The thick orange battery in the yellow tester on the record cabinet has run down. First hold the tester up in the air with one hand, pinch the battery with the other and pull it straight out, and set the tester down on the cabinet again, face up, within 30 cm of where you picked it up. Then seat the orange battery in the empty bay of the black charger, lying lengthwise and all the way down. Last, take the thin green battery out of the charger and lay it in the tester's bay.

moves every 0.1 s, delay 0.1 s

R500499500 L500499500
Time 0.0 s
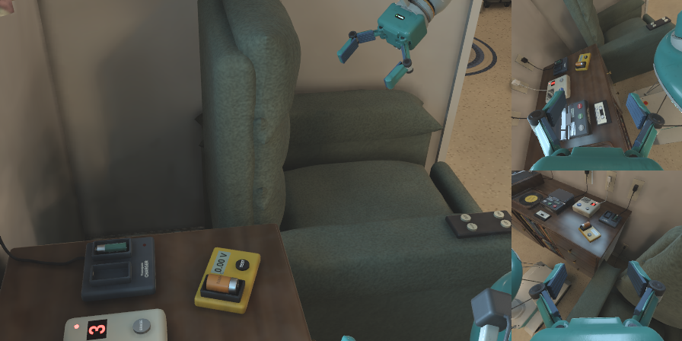C535 R546616490435556448433491574096e606556458 L534621342482552583592538496096e607556291

R496502493500498499500 L496500507500499499500
R489506481501496497500 L488502517501498497500
R482510470502494495500 L480504527502496495500
R476513462502491494500 L474506535502494493500
R474515458502490494500 L472506540502494492500
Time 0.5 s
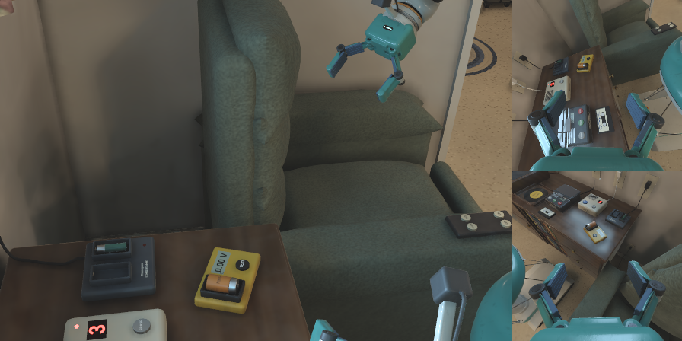C535 R540619480443560445427494568096e606555456 L527623351482552583594533500096e602557293

R474516457502490494500 L471506542503494492500
R474516457503490494500 L470506541503494493500
R472516458503490494500 L470506541503493493500
R468517463504490494500 L471506541503493492500
R464519468505489495500 L471506541502493492500
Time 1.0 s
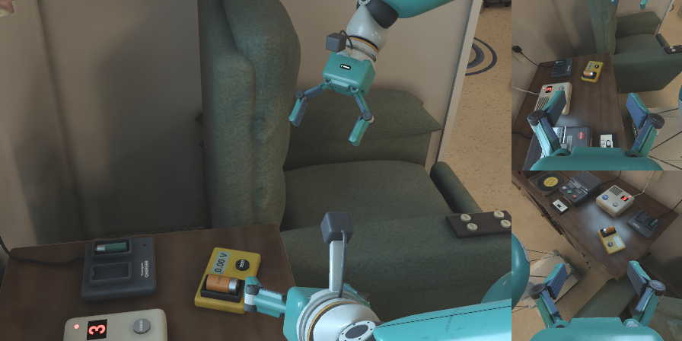C535 R525629456462569439415500552096e601556455 L510627373480551584598517512096e584563304

R460521475507488496500 L471506540502494493500
R457523481508487496500 L472506539503494493500
R456525486509487497500 L476505534503494494500
R458529489509488498500 L480503527502495496500
R465534490507490499500 L486501519501497497500
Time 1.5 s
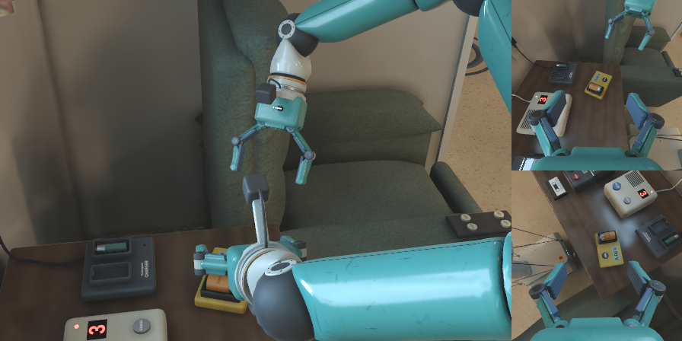C535 R502642444483580443405501530096e578565458 L495631394479550584597503523096e570573318

R472539491506493499500 L491500513501498498500
R481538493504496500500 L495499507501498499500
R490533494502498501500 L499499503
R497525496
R500517497500500500500
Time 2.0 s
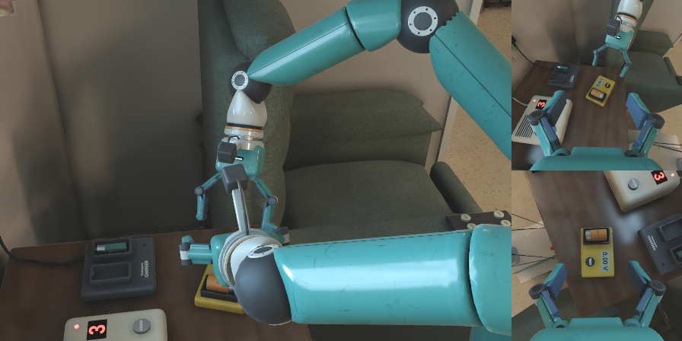C535 R491662440490585448402500520096e560579457 L491632399478550584597500526096e566577323

R500509499
hold
hold
hold
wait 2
R501497500 L501497500
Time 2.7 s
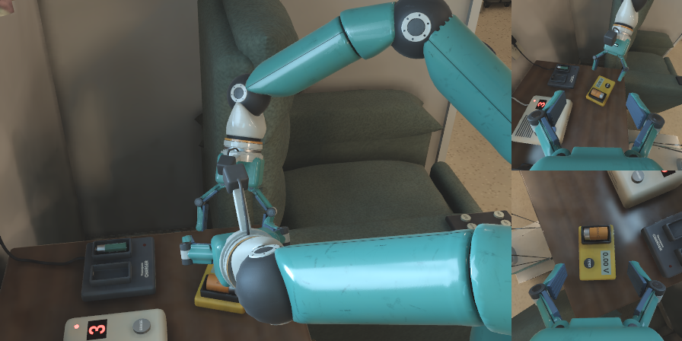C535 R491666439490585448402500520096e558581458 L491632399478550584597500526096e566577323

hold
hold
hold
R500511497
R499524494
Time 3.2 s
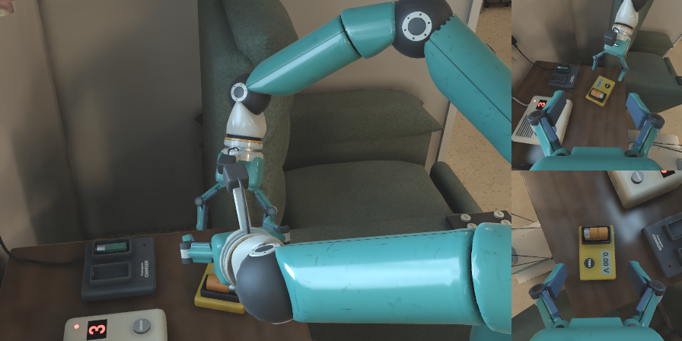C535 R491666439489585448402500520096e558581458 L492632399478550584597500526096e566577323

R499530493
R499528494
R500523496
R500516498
R501508499
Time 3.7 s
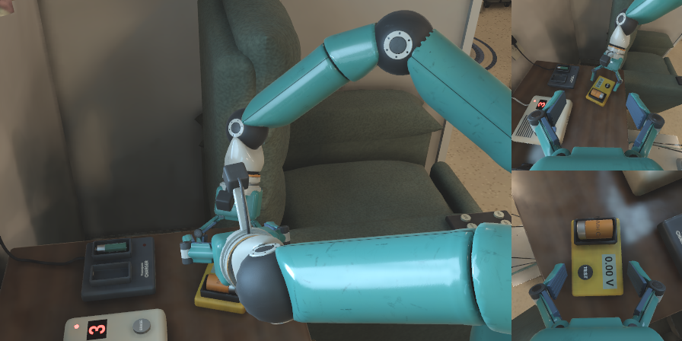C535 R490681436490585448402500520096e553588458 L491632399478550584597500526096e566577323

hold
hold
R500498500500500500460
R500498500500500500460
R501498500500500500460
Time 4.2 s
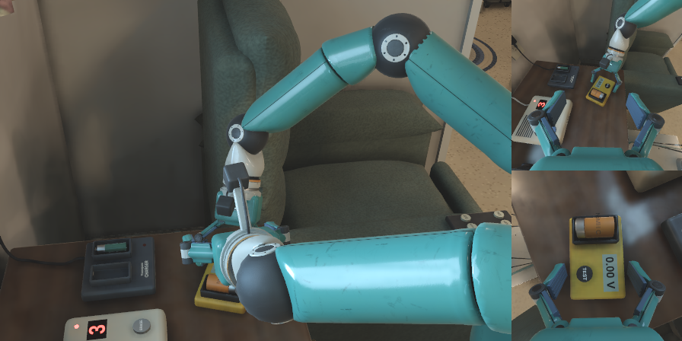C535 R490683436490585448402500520094e552589458 L491632399478550584597500526096e566577323

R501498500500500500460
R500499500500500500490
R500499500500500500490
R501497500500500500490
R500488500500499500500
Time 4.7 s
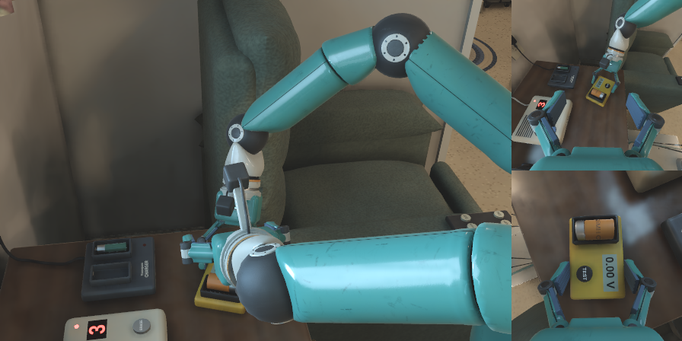C535 R490683436490585448402500520084e552589458 L492632399478550584597500526096e566577323

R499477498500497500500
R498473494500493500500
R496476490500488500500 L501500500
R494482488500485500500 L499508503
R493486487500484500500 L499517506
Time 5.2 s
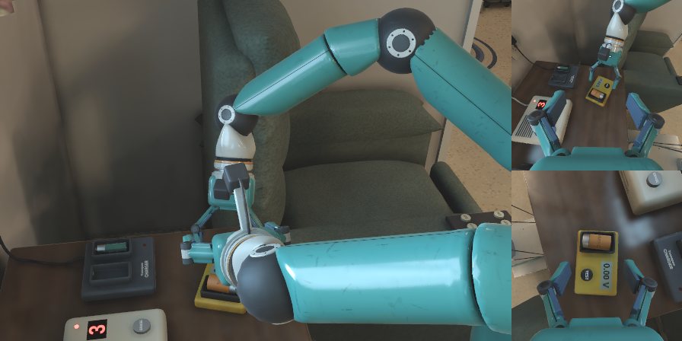C535 R488671432498585447400500503085e552587454 L491633399478550584597500526096e566577323

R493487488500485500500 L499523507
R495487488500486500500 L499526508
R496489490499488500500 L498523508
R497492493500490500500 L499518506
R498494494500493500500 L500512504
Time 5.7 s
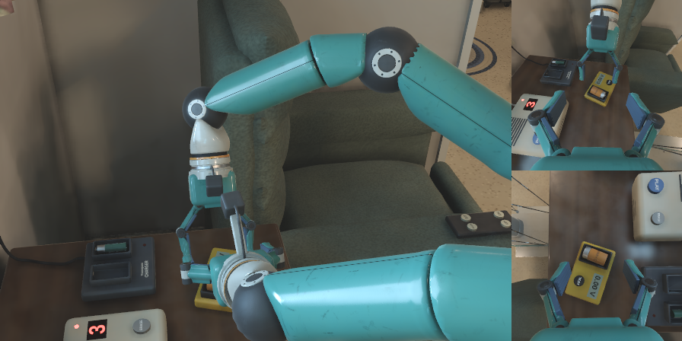C535 R485666426511585448402500480085e547591450 L490645403478550584597500526096e562583326

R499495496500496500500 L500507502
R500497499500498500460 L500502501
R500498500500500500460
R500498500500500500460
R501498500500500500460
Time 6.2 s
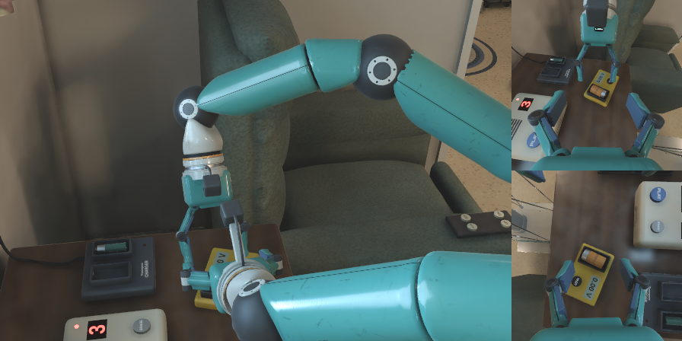C535 R485665425514585449403501475073e545593448 L490648404478550584597500526096e560585327

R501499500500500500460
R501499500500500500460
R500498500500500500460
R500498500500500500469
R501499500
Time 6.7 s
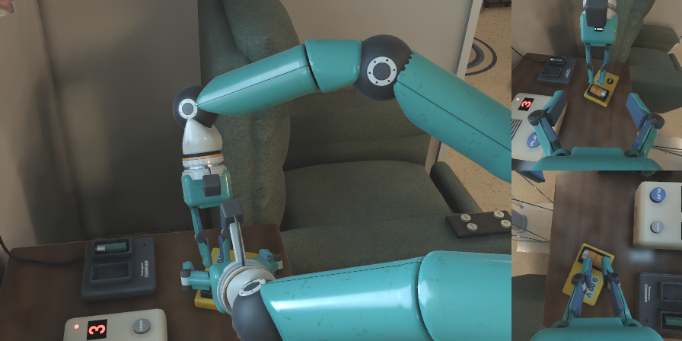C535 R484664425514585449403501474009e545593447 L490648404478550584597500526096e560585327

hold
R501498502500502500540
R503499506500505500540
R505499511500509500540
R507499515500514501540
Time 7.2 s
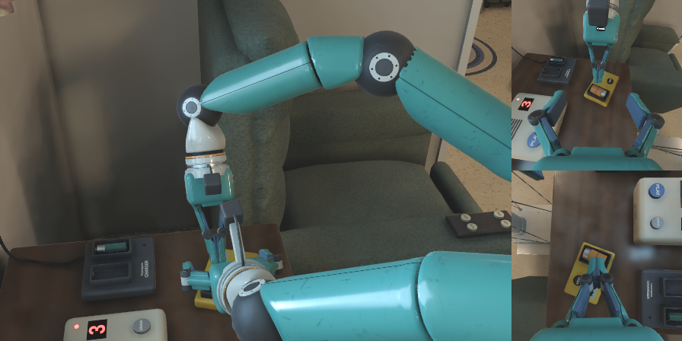C535 R485665427511585449402501480001e546592448 L490648404478550584597500526096e560585327

R508499518500516501540
R508500518500516500540
R507500516500515500540
R506499514500512500540
R505499511500509500537
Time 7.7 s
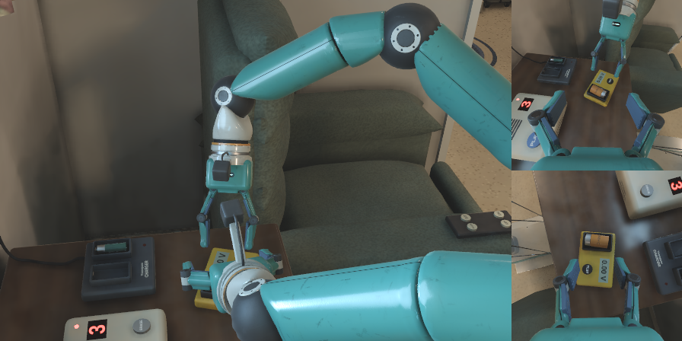C535 R489665436496585447400500508066e554584455 L490648404478550584597500526096e560585327

R503499507500507500500
R502499504500504501500
R502499502
hold
hold
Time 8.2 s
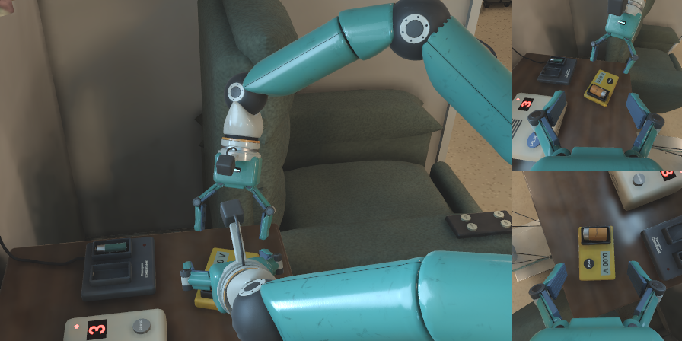C535 R490666439491585448401500517096e558582457 L490648404478550584597500526096e560585327

R500511497
R500524495
R500531494
R500529495500501500500
R501523496
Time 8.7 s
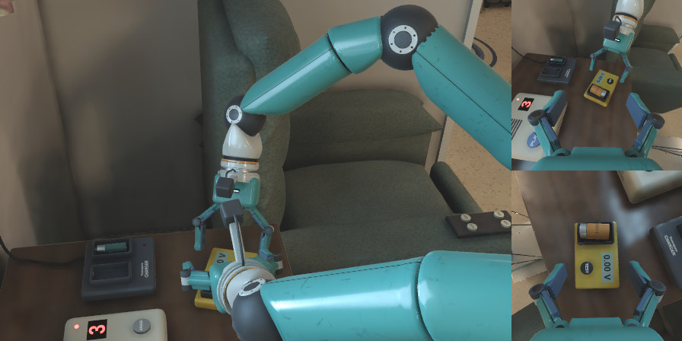C535 R490677437491585448401500517096e555586458 L490648404478550584597500526096e560585327

R501516498500500500500
R500508499
R500502500
hold
R501498500500500500460
R501498500500500500460
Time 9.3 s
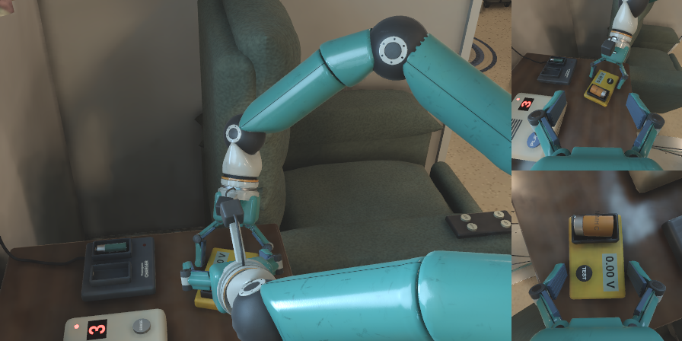C535 R490683436491585448402500517096e552590458 L490648404478550584597500526096e560585327

R501498500500500500460
hold
R500499500500500500460
R500499500500500500490
R500497500500500500490
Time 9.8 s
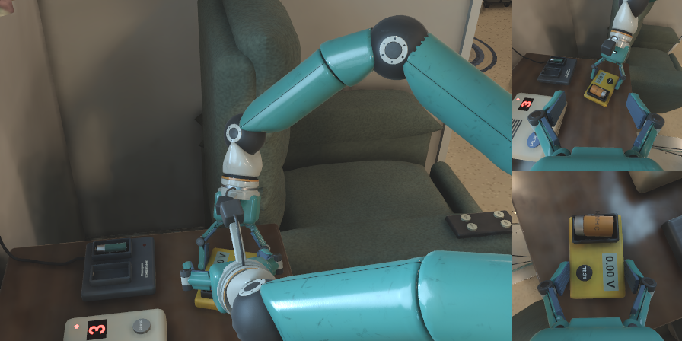C535 R490683436491585448402500517085e552590458 L490648404478550584597500526096e560585327

R500485499500499500490
R499472497500496500500
R497470491500490501500
R494475486500485500500
R492480484500482500500
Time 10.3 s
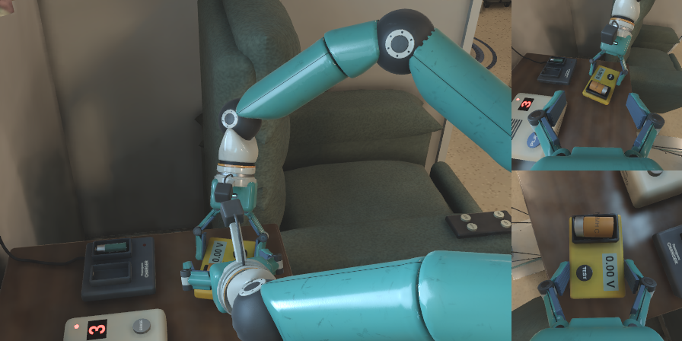C535 R489674434495585448400500510084e553587456 L490648404478550584597500526096e560585327

R493482485499482500500
R495485487499485500500
R495487489500488500500
R497491492500491500500 L501500500
R498494495499494500500
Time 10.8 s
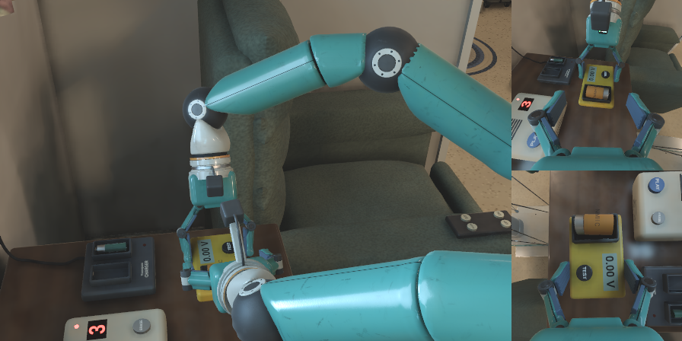C535 R485666426511585449402500480084e546591449 L490648404478550584597500526096e560585327

R500496498
hold
hold
hold
L500509504
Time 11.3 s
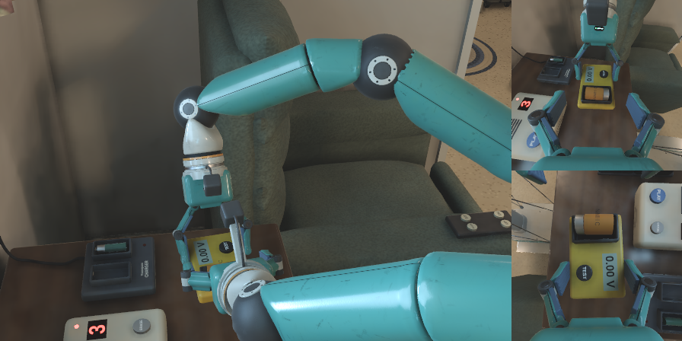C535 R485664425514585449403500474084e545593448 L490649404478550584597500526096e560585327

L500519509
L499525510
L499526509500500501500
L500522507
L500515504
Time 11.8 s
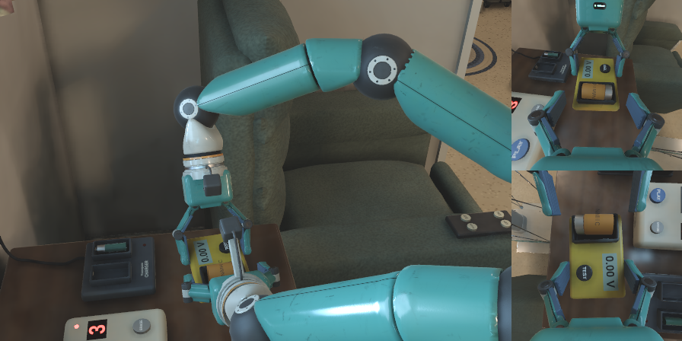C535 R485665425514585449403500474084e545593448 L489659408478550584597501526096e556592330

L500506501
L500500500
hold
L501499500499500500460
L501499500499500500460
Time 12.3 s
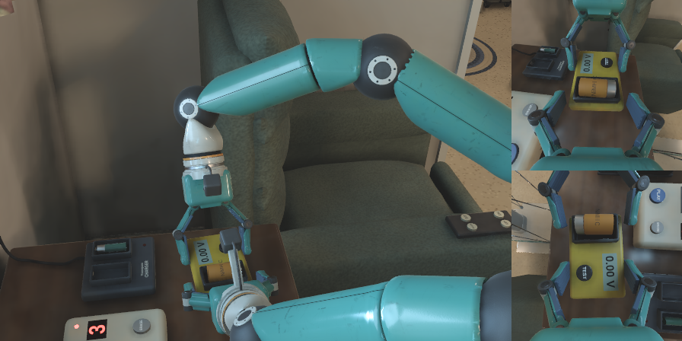C535 R485664425514585449403500474084e545593448 L489664409477550584597501526096e555595331

L501498500500500500460
L501498500500500500460
R500498500 L501499501500500500460
L501499501500500500490
R501498500500500500512 L501499500500500500490
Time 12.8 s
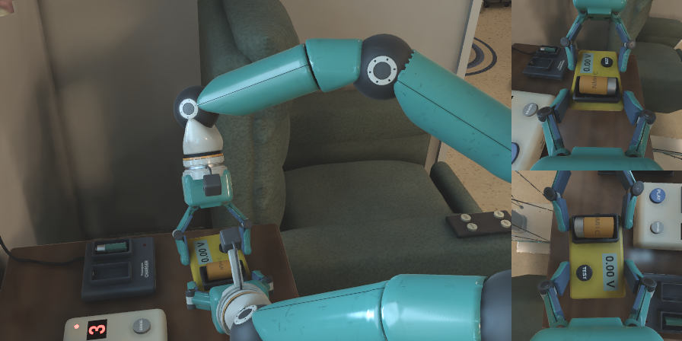C535 R485665425514585449403500474084e545593448 L489664409477551583597501526084e555595332

L502498500500500500490
hold
hold
L500498500
hold
R501492500500502500500
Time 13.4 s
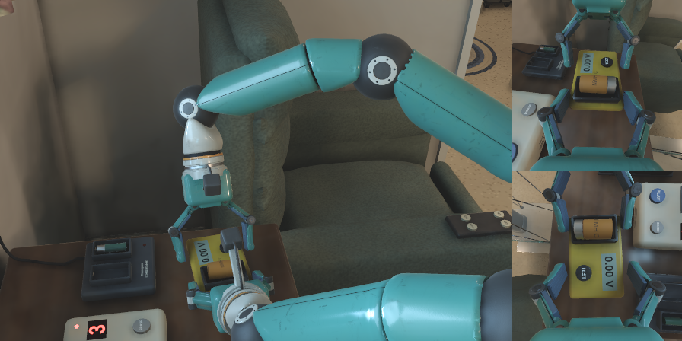C535 R485664425514585449403500474096e545593448 L489664409477551583597501526084e555595332

R501480501500505500500
R501472501500509500500
R502472499500513499500
R502475498500516499494 L501498500501498500500
R502479498500517499500 L502498501501497500500
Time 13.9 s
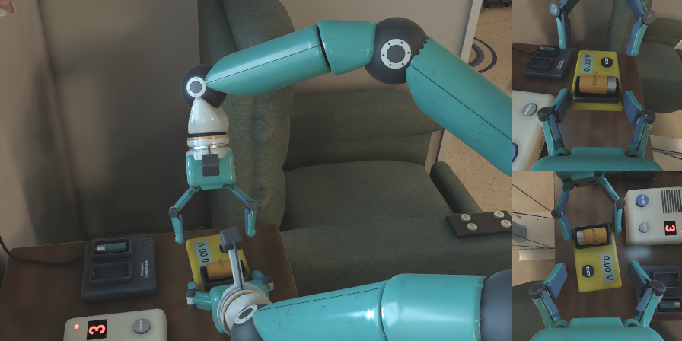C535 R485655425507585447401501488096e550586448 L489664409477551583597501526084e555595332

R502482498499517499480 L502497501500497500500
R502485497499517499500 L502497501500496500500
R502487497500517499482 L502498501500496500500
R503488496500517499500 L502498501500496500500
R503490496500517499482 L502498500500497500500
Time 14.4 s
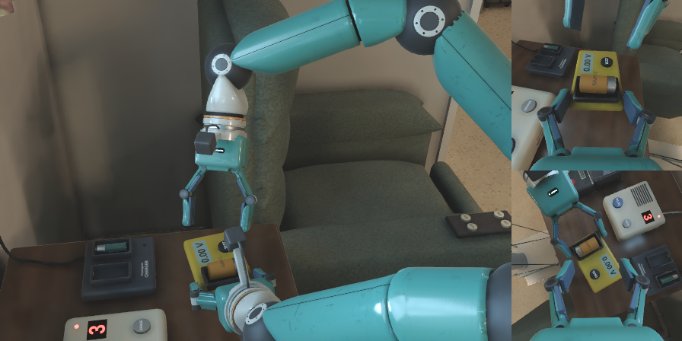C535 R485646424492585447402503521071e559575449 L490664409472551582595500533084e557592332

R503492496500517499500 L502498500501497500500
R504493495500517499483 L502498500501496500500
R504493495500517499500 L502498500500497500500
R504494496500517499490 L502497501500497501500
R504495495501517499500 L502498501500497501500
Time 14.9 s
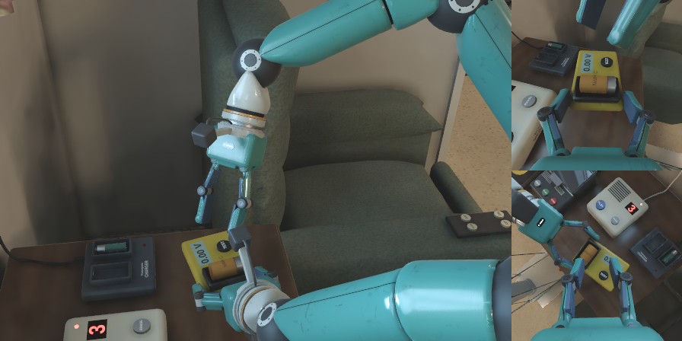C535 R487642421477585453414505552042e568567448 L490664409467550580592500539084e558590332

R505497494501517499500 L501498501500498500500
R505498494500517499500 L501498501501498500500
R505499494500517499500 L501498500501498500500
R506500494500517499500 L501498500
R505500494500516499500 L501498500500499500500
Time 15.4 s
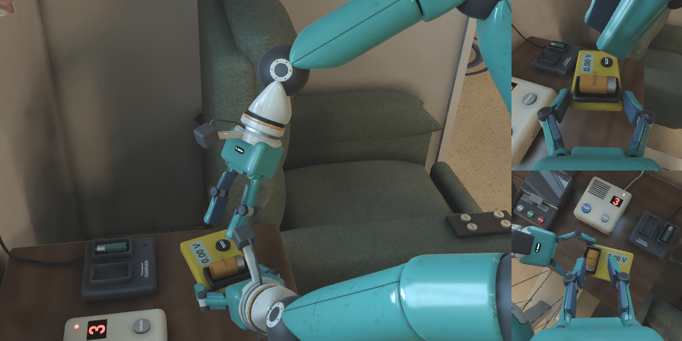C535 R489642418464586463436506577038e575561446 L491664410463550578590500543084e559589333

R504500495500513499500
R504501496500510500500
R503501497500507500500
hold
R501499500500501500500
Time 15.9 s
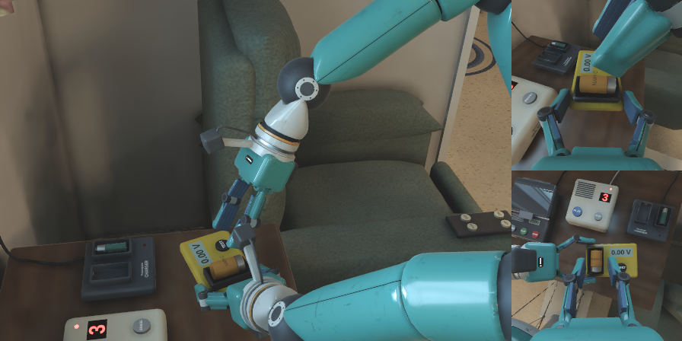C535 R491643415458586472455507589038e578559445 L491664410462550578590500544084e559589333

hold
hold
hold
R499507497
R497517495
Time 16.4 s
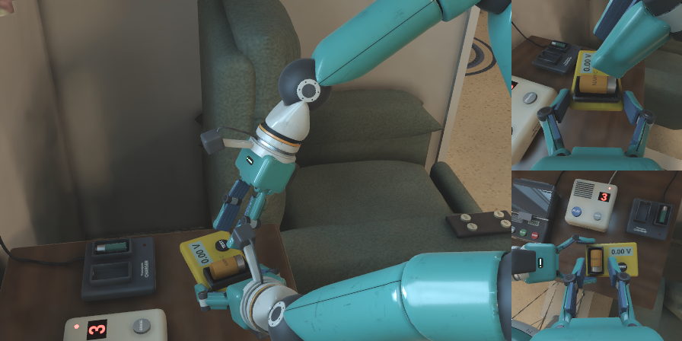C535 R491643415457586472456507590038e578559445 L491664410462550578590500544084e559589333

R496521495501501499500
R497519496
R498514497
R499509499
R499504500
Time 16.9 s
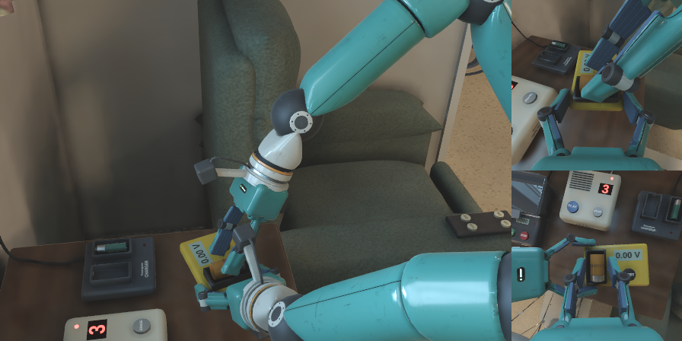C535 R489653413458587473457507590038e572562443 L491664410462550578590500544084e559589333

hold
hold
R501498500500500500462
hold
R501499500
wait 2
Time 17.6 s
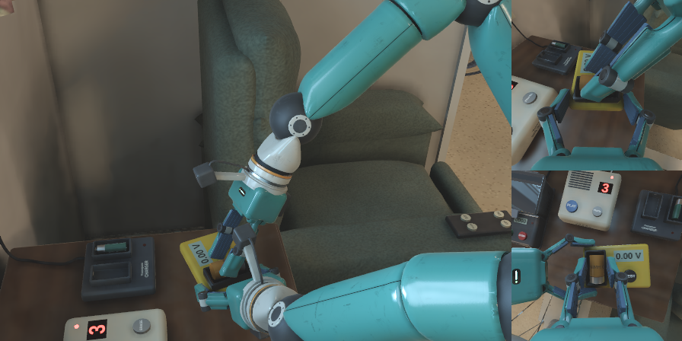C535 R489654413458587473457507590028e571563443 L491664410462550578590500544084e559589333

hold
R501497500
R501490500
R500483500
R500481500 L501498500
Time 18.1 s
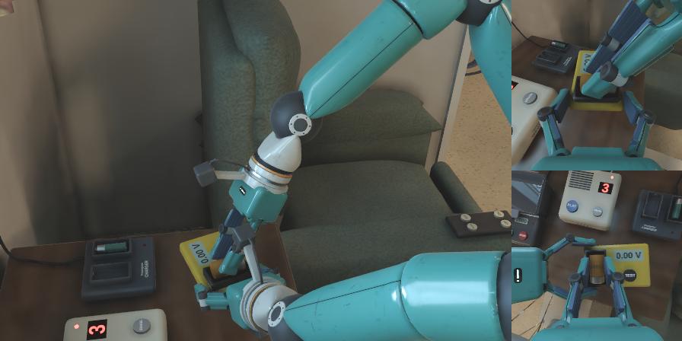C535 R489653413458587473457507590024e572562443 L491664410462550578590500544084e559589333

R501484500
R501490500
R500495500
hold
hold
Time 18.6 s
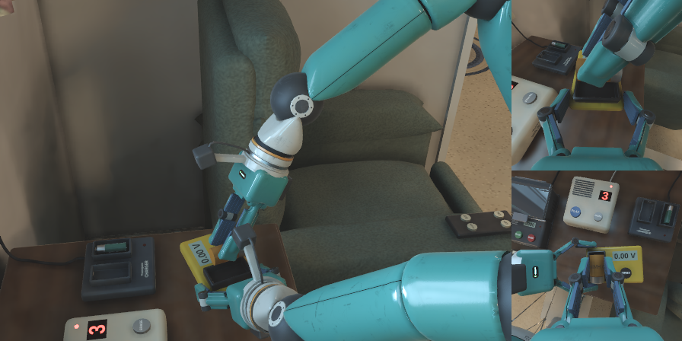C535 R489647413458587474457507590024e574561443 L491664410462550578590500544084e559588333

hold
L501500500
L501511500
R501498502 L500523500
R497493511 L500532500500499501500
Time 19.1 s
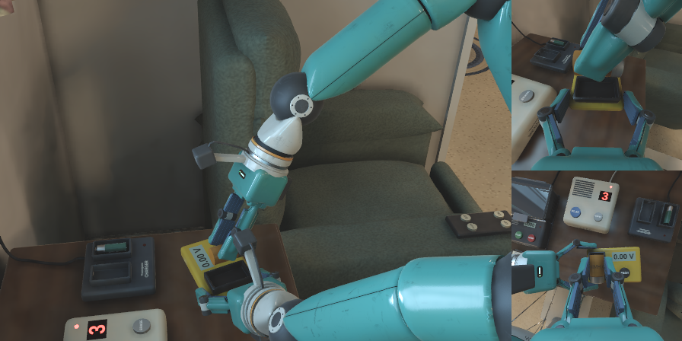C535 R489647413458587473457507590024e574561443 L491668410462550578590500544084e558590333

R491488522 L500534499
R480486527500502500500 L501527499
R468489527500504500500 L500517500500500500512
R457495520500506501500 L500507500
R452502512500508501500
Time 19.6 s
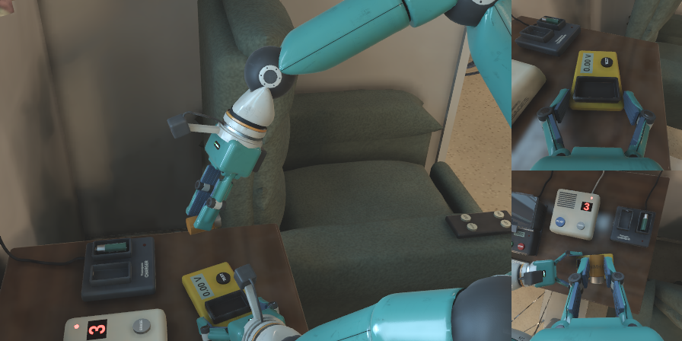C535 R477642425457587475460507592024e571564445 L491682410461550577590500544087e553600335

R452511508500508501500
R454519507500507501500 L501499500
R459525507500507501500
R464527506500507501500 L501497499
R470523505500505502500 L503488495
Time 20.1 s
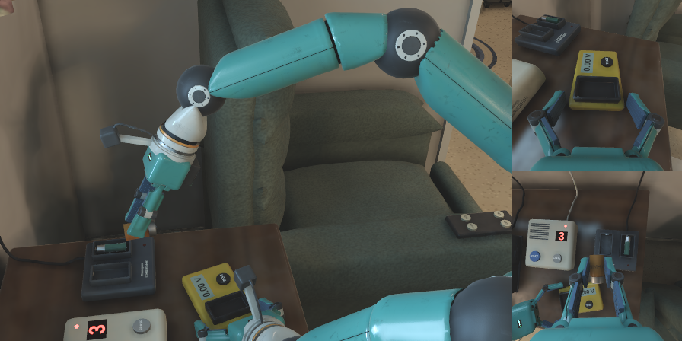C535 R452652429455587480473508596024e550581442 L491682410461550577590500544096e553601335

R476518504501504502500 L506477490
R484512502501503501500 L509468483
R491507501 L512463477
R496503501500501501500 L514462473
L515463471
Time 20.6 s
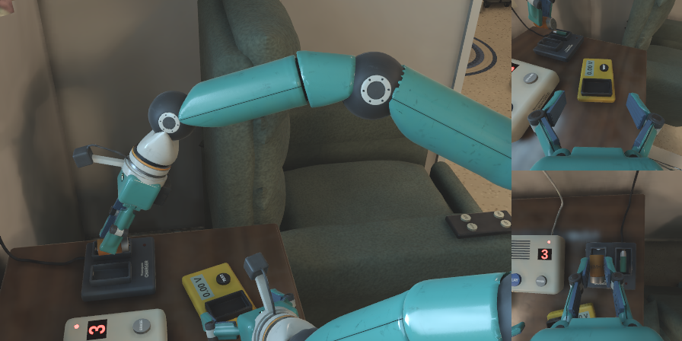C535 R442660430453587483478507597024e540596438 L495668401461550577589501545096e558589328

L515464471
L514465472
L512472477
L509481485
L504490493
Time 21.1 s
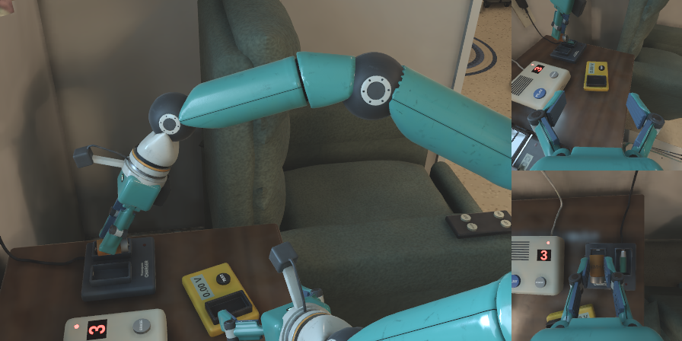C535 R442661430452586484479507597024e540596439 L503651387461550577589501545096e570573316

L501496498
hold
hold
R497507498
R494517497
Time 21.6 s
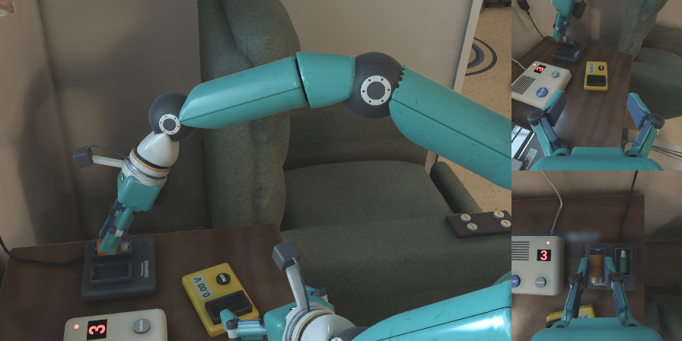C535 R442661430452586484479507597024e540596439 L503649386461550577590501544096e572571314

R495521498
R497518499
R499514499
R500510500500500500511
R501505500
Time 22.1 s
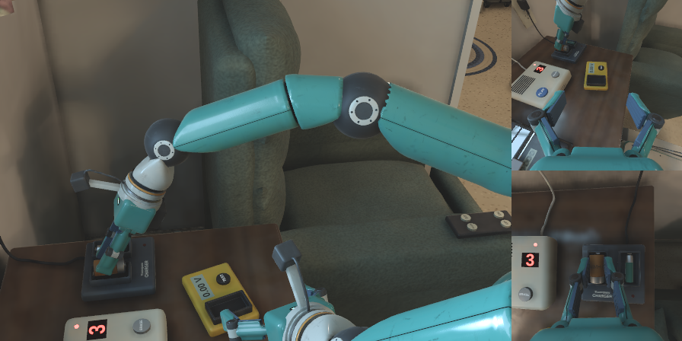C535 R440672429452586484479507597024e537603437 L503649386461550577590500544096e572571314

hold
hold
R500496500
R501487501
R502479504500500501490
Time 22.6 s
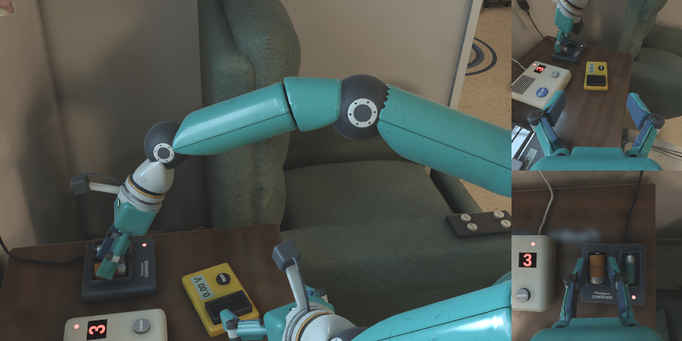C535 R440672429453587484479507597036e537604437 L503649386461550577590500544096e572571314

R502482516502501504500
R500491527503503506484
R498498529502503506500
R498499524502502505496
R499499516502502504500
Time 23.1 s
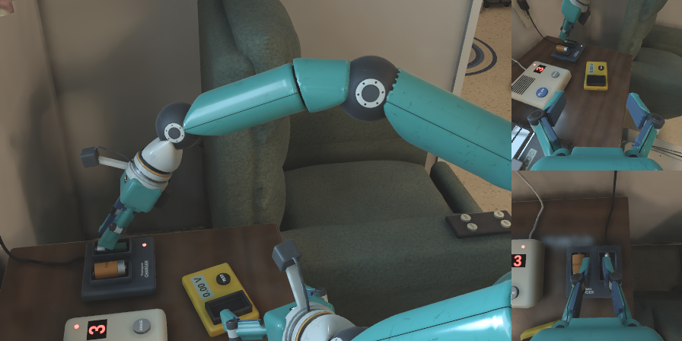C535 R439666440445583488482502598018e540599442 L503649386461550577590500544096e572571314

R500498510501502503500
R500499505
hold
hold
hold
R499508500
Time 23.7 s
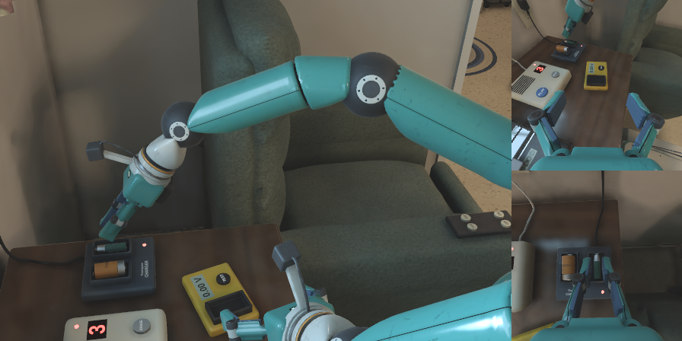C535 R438667444442581490484500599017e541598444 L503649386461550577590500544096e572571314

R497517501
R497517501
R499510500
R501503500
hold
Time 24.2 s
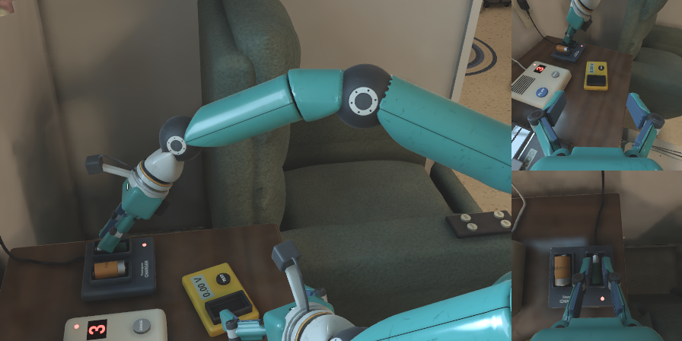C535 R437673444442581490484500599017e539603444 L503649386461550577590500544096e572571314

hold
hold
R501500500
R501498499
R501498497
R501498496
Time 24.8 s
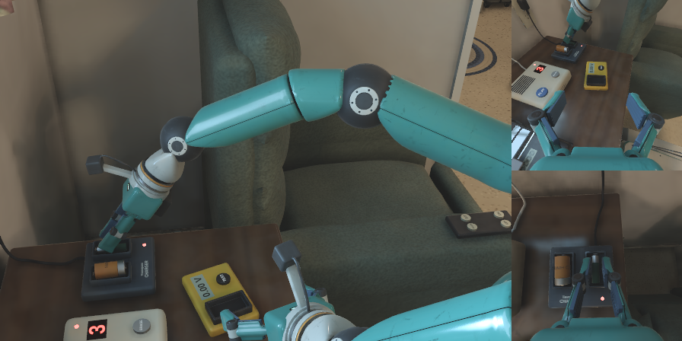C535 R437673444442581490484500599018e539603444 L503649386461550577590500544096e572571314

R501498496499500500500
R501498497497500500500
R501499499492500499500
R501501502487500498500
R500501502484500497500
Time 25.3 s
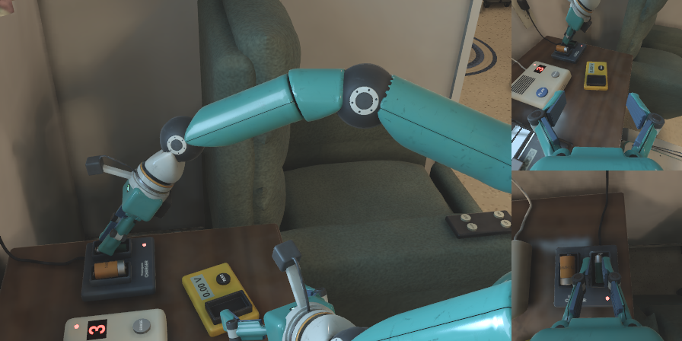C535 R438673443443581485484506598017e539603445 L503649386461550577590500544096e572571314

R500501502483500498500
R500500501485499499500
R501500502488499499500
R500499501493500499500
hold
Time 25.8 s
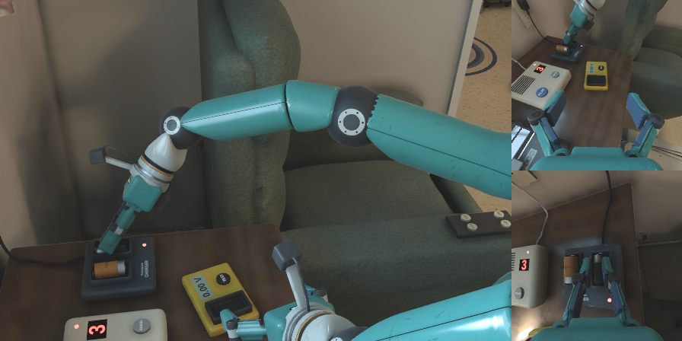C535 R438674444447576462484535592017e537616449 L503649386461550577590500544096e572571314

hold
R501499500500500500483
hold
hold
hold
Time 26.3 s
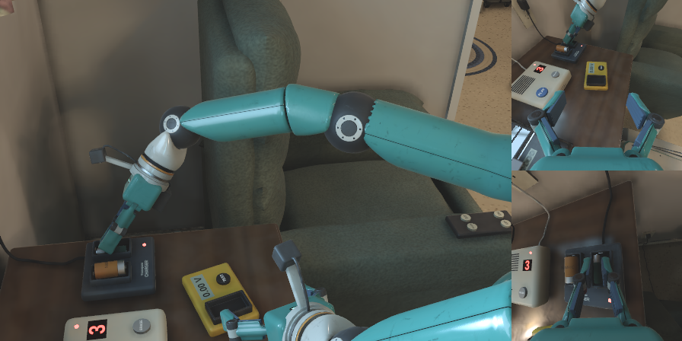C535 R437674444447575461484536592013e537617449 L503649386461550577590500544096e572571314

hold
hold
R501497500
R501490501
R501481501
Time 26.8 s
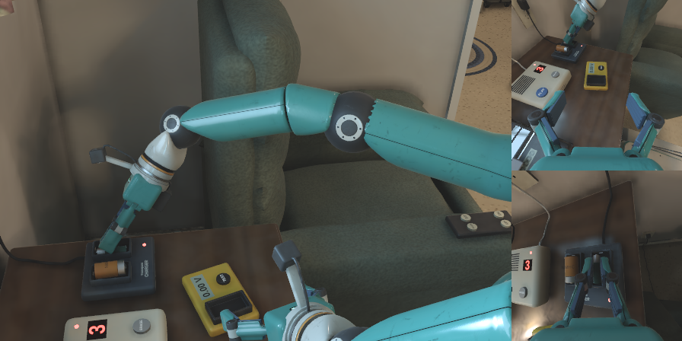C535 R438674444447576461485536592012e537616449 L503649386461550577590500544096e572571314

R503477501
R504480501
R502487502
R501495501
hold
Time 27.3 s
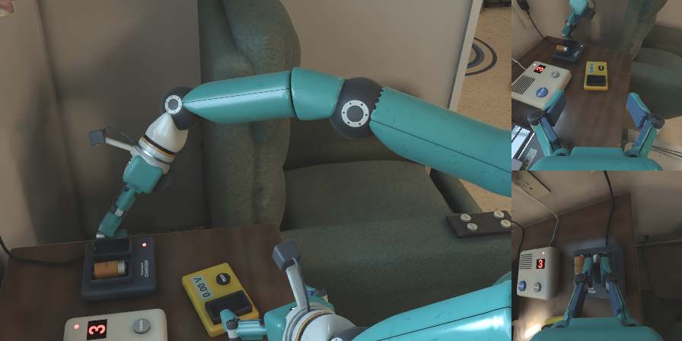C535 R439665444447576462485536592012e538611449 L503649386461550577590500544096e572571314

hold
R512495493500498500500
R524493485500496500500
R535490479500495500500
R542491475500493500500
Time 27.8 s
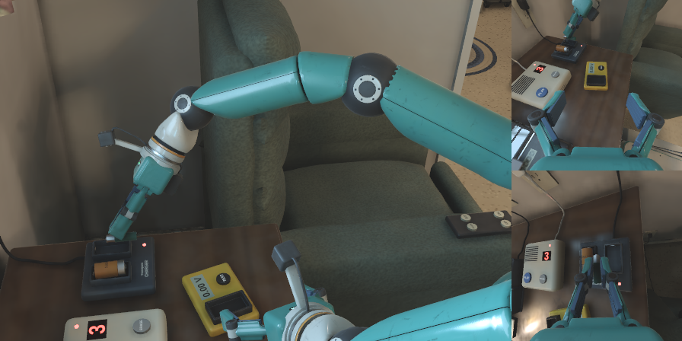C535 R445664440448575460481536591012e542601451 L503649386462550577590500544096e572571314

R546493473500492500500
R546496472500492499500
R546498472500492499500
R545500472500493499500
R543502473499493499500
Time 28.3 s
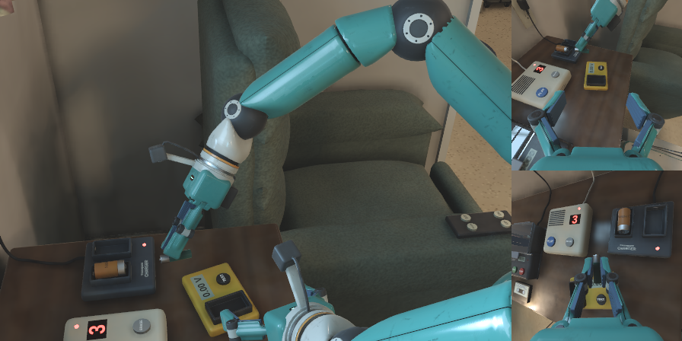C535 R470662426453575454469535588012e556579452 L503649386462550577590500544096e571571314

R540504475499493499500
R534505479500494499500
R527505484500495499500
R519503488500496500500
R512501493
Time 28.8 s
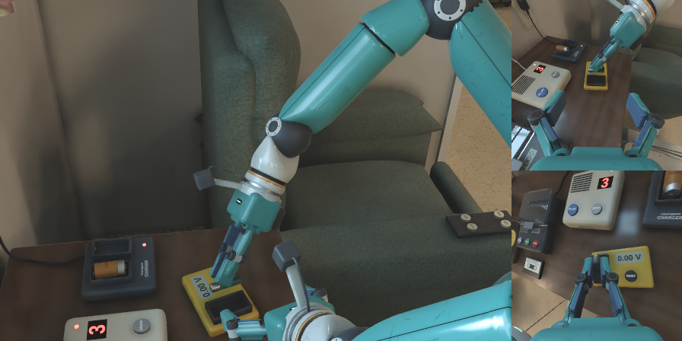C535 R489664415459576449460536584012e564571451 L503649386461550577590500544096e572571314

R507500496
hold
hold
hold
R499507498
R499514495500499500500
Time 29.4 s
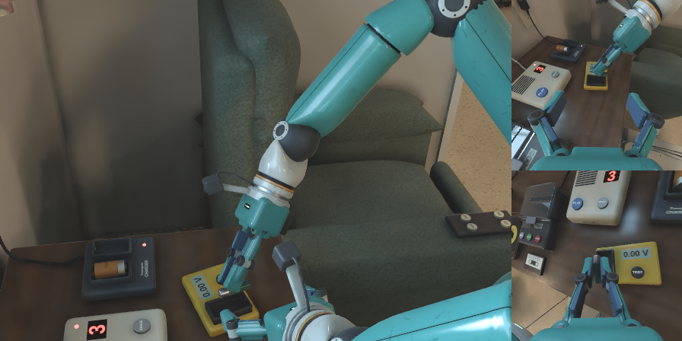C535 R491665413460576448459535584012e565570450 L503649386461550577590500544096e572571314

R499516495
R499514497
R500511499
R500507500500500500510
R501503500500500500505
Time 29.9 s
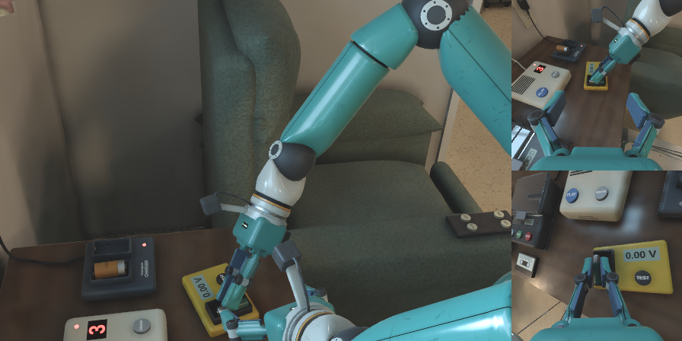C535 R490673411460576448458535584012e560574450 L503649386461550577590500544096e572571314

hold
hold
hold
hold
R500497500
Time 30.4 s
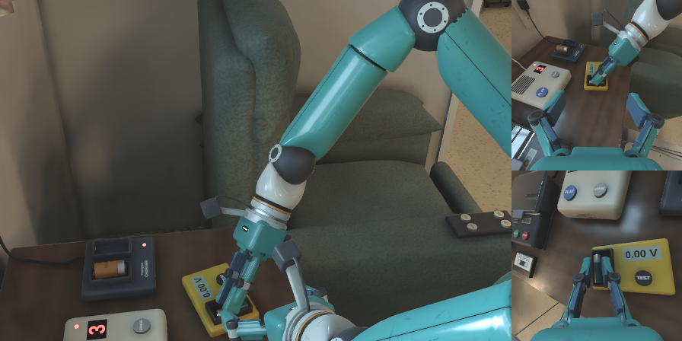C535 R491674411460576448458536584017e560575451 L503649386461550577590500544096e572571314

R501488502
R503478504500500500521
R508467508
R511460512500500500540
R512457514500500500540
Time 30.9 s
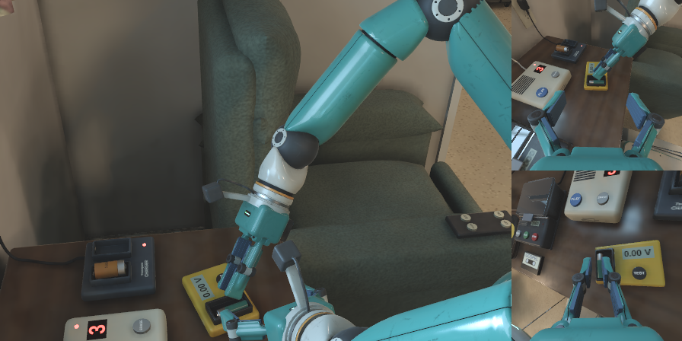C535 R492665413460576448458535584017e565570451 L503649386461550577590500544096e572571314

R512459514500500500540
R510468512500500499537
R507477508
R503488504
hold
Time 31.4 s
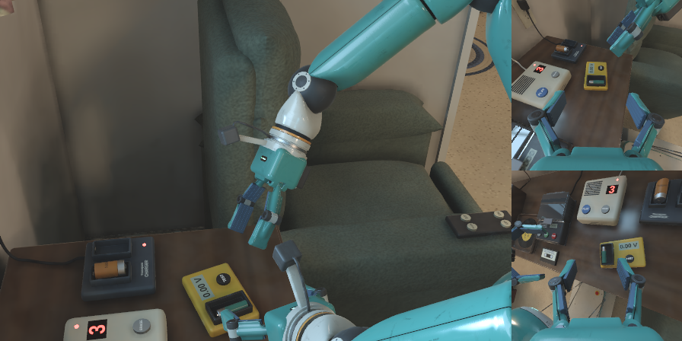C535 R497647420460576448459536584071e579561451 L503649386461550577590500544096e572571314

R500499500
hold
hold
hold
hold
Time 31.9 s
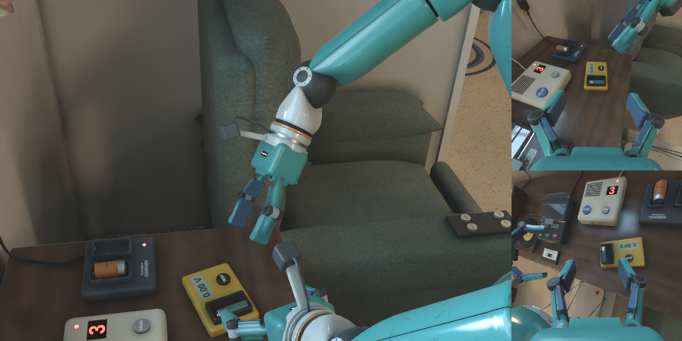C535 R497646420460576448459536584070e580561451 L503649386461550577590500544096e572571314

hold
hold
hold
hold
hold
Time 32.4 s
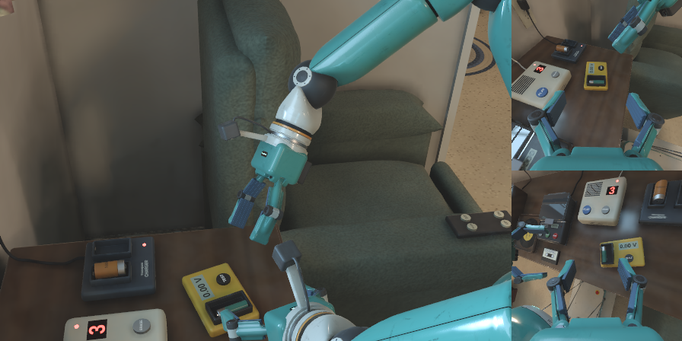C535 R497646420460576448459536584070e580561451 L503649386461550577590500544096e572571314

done
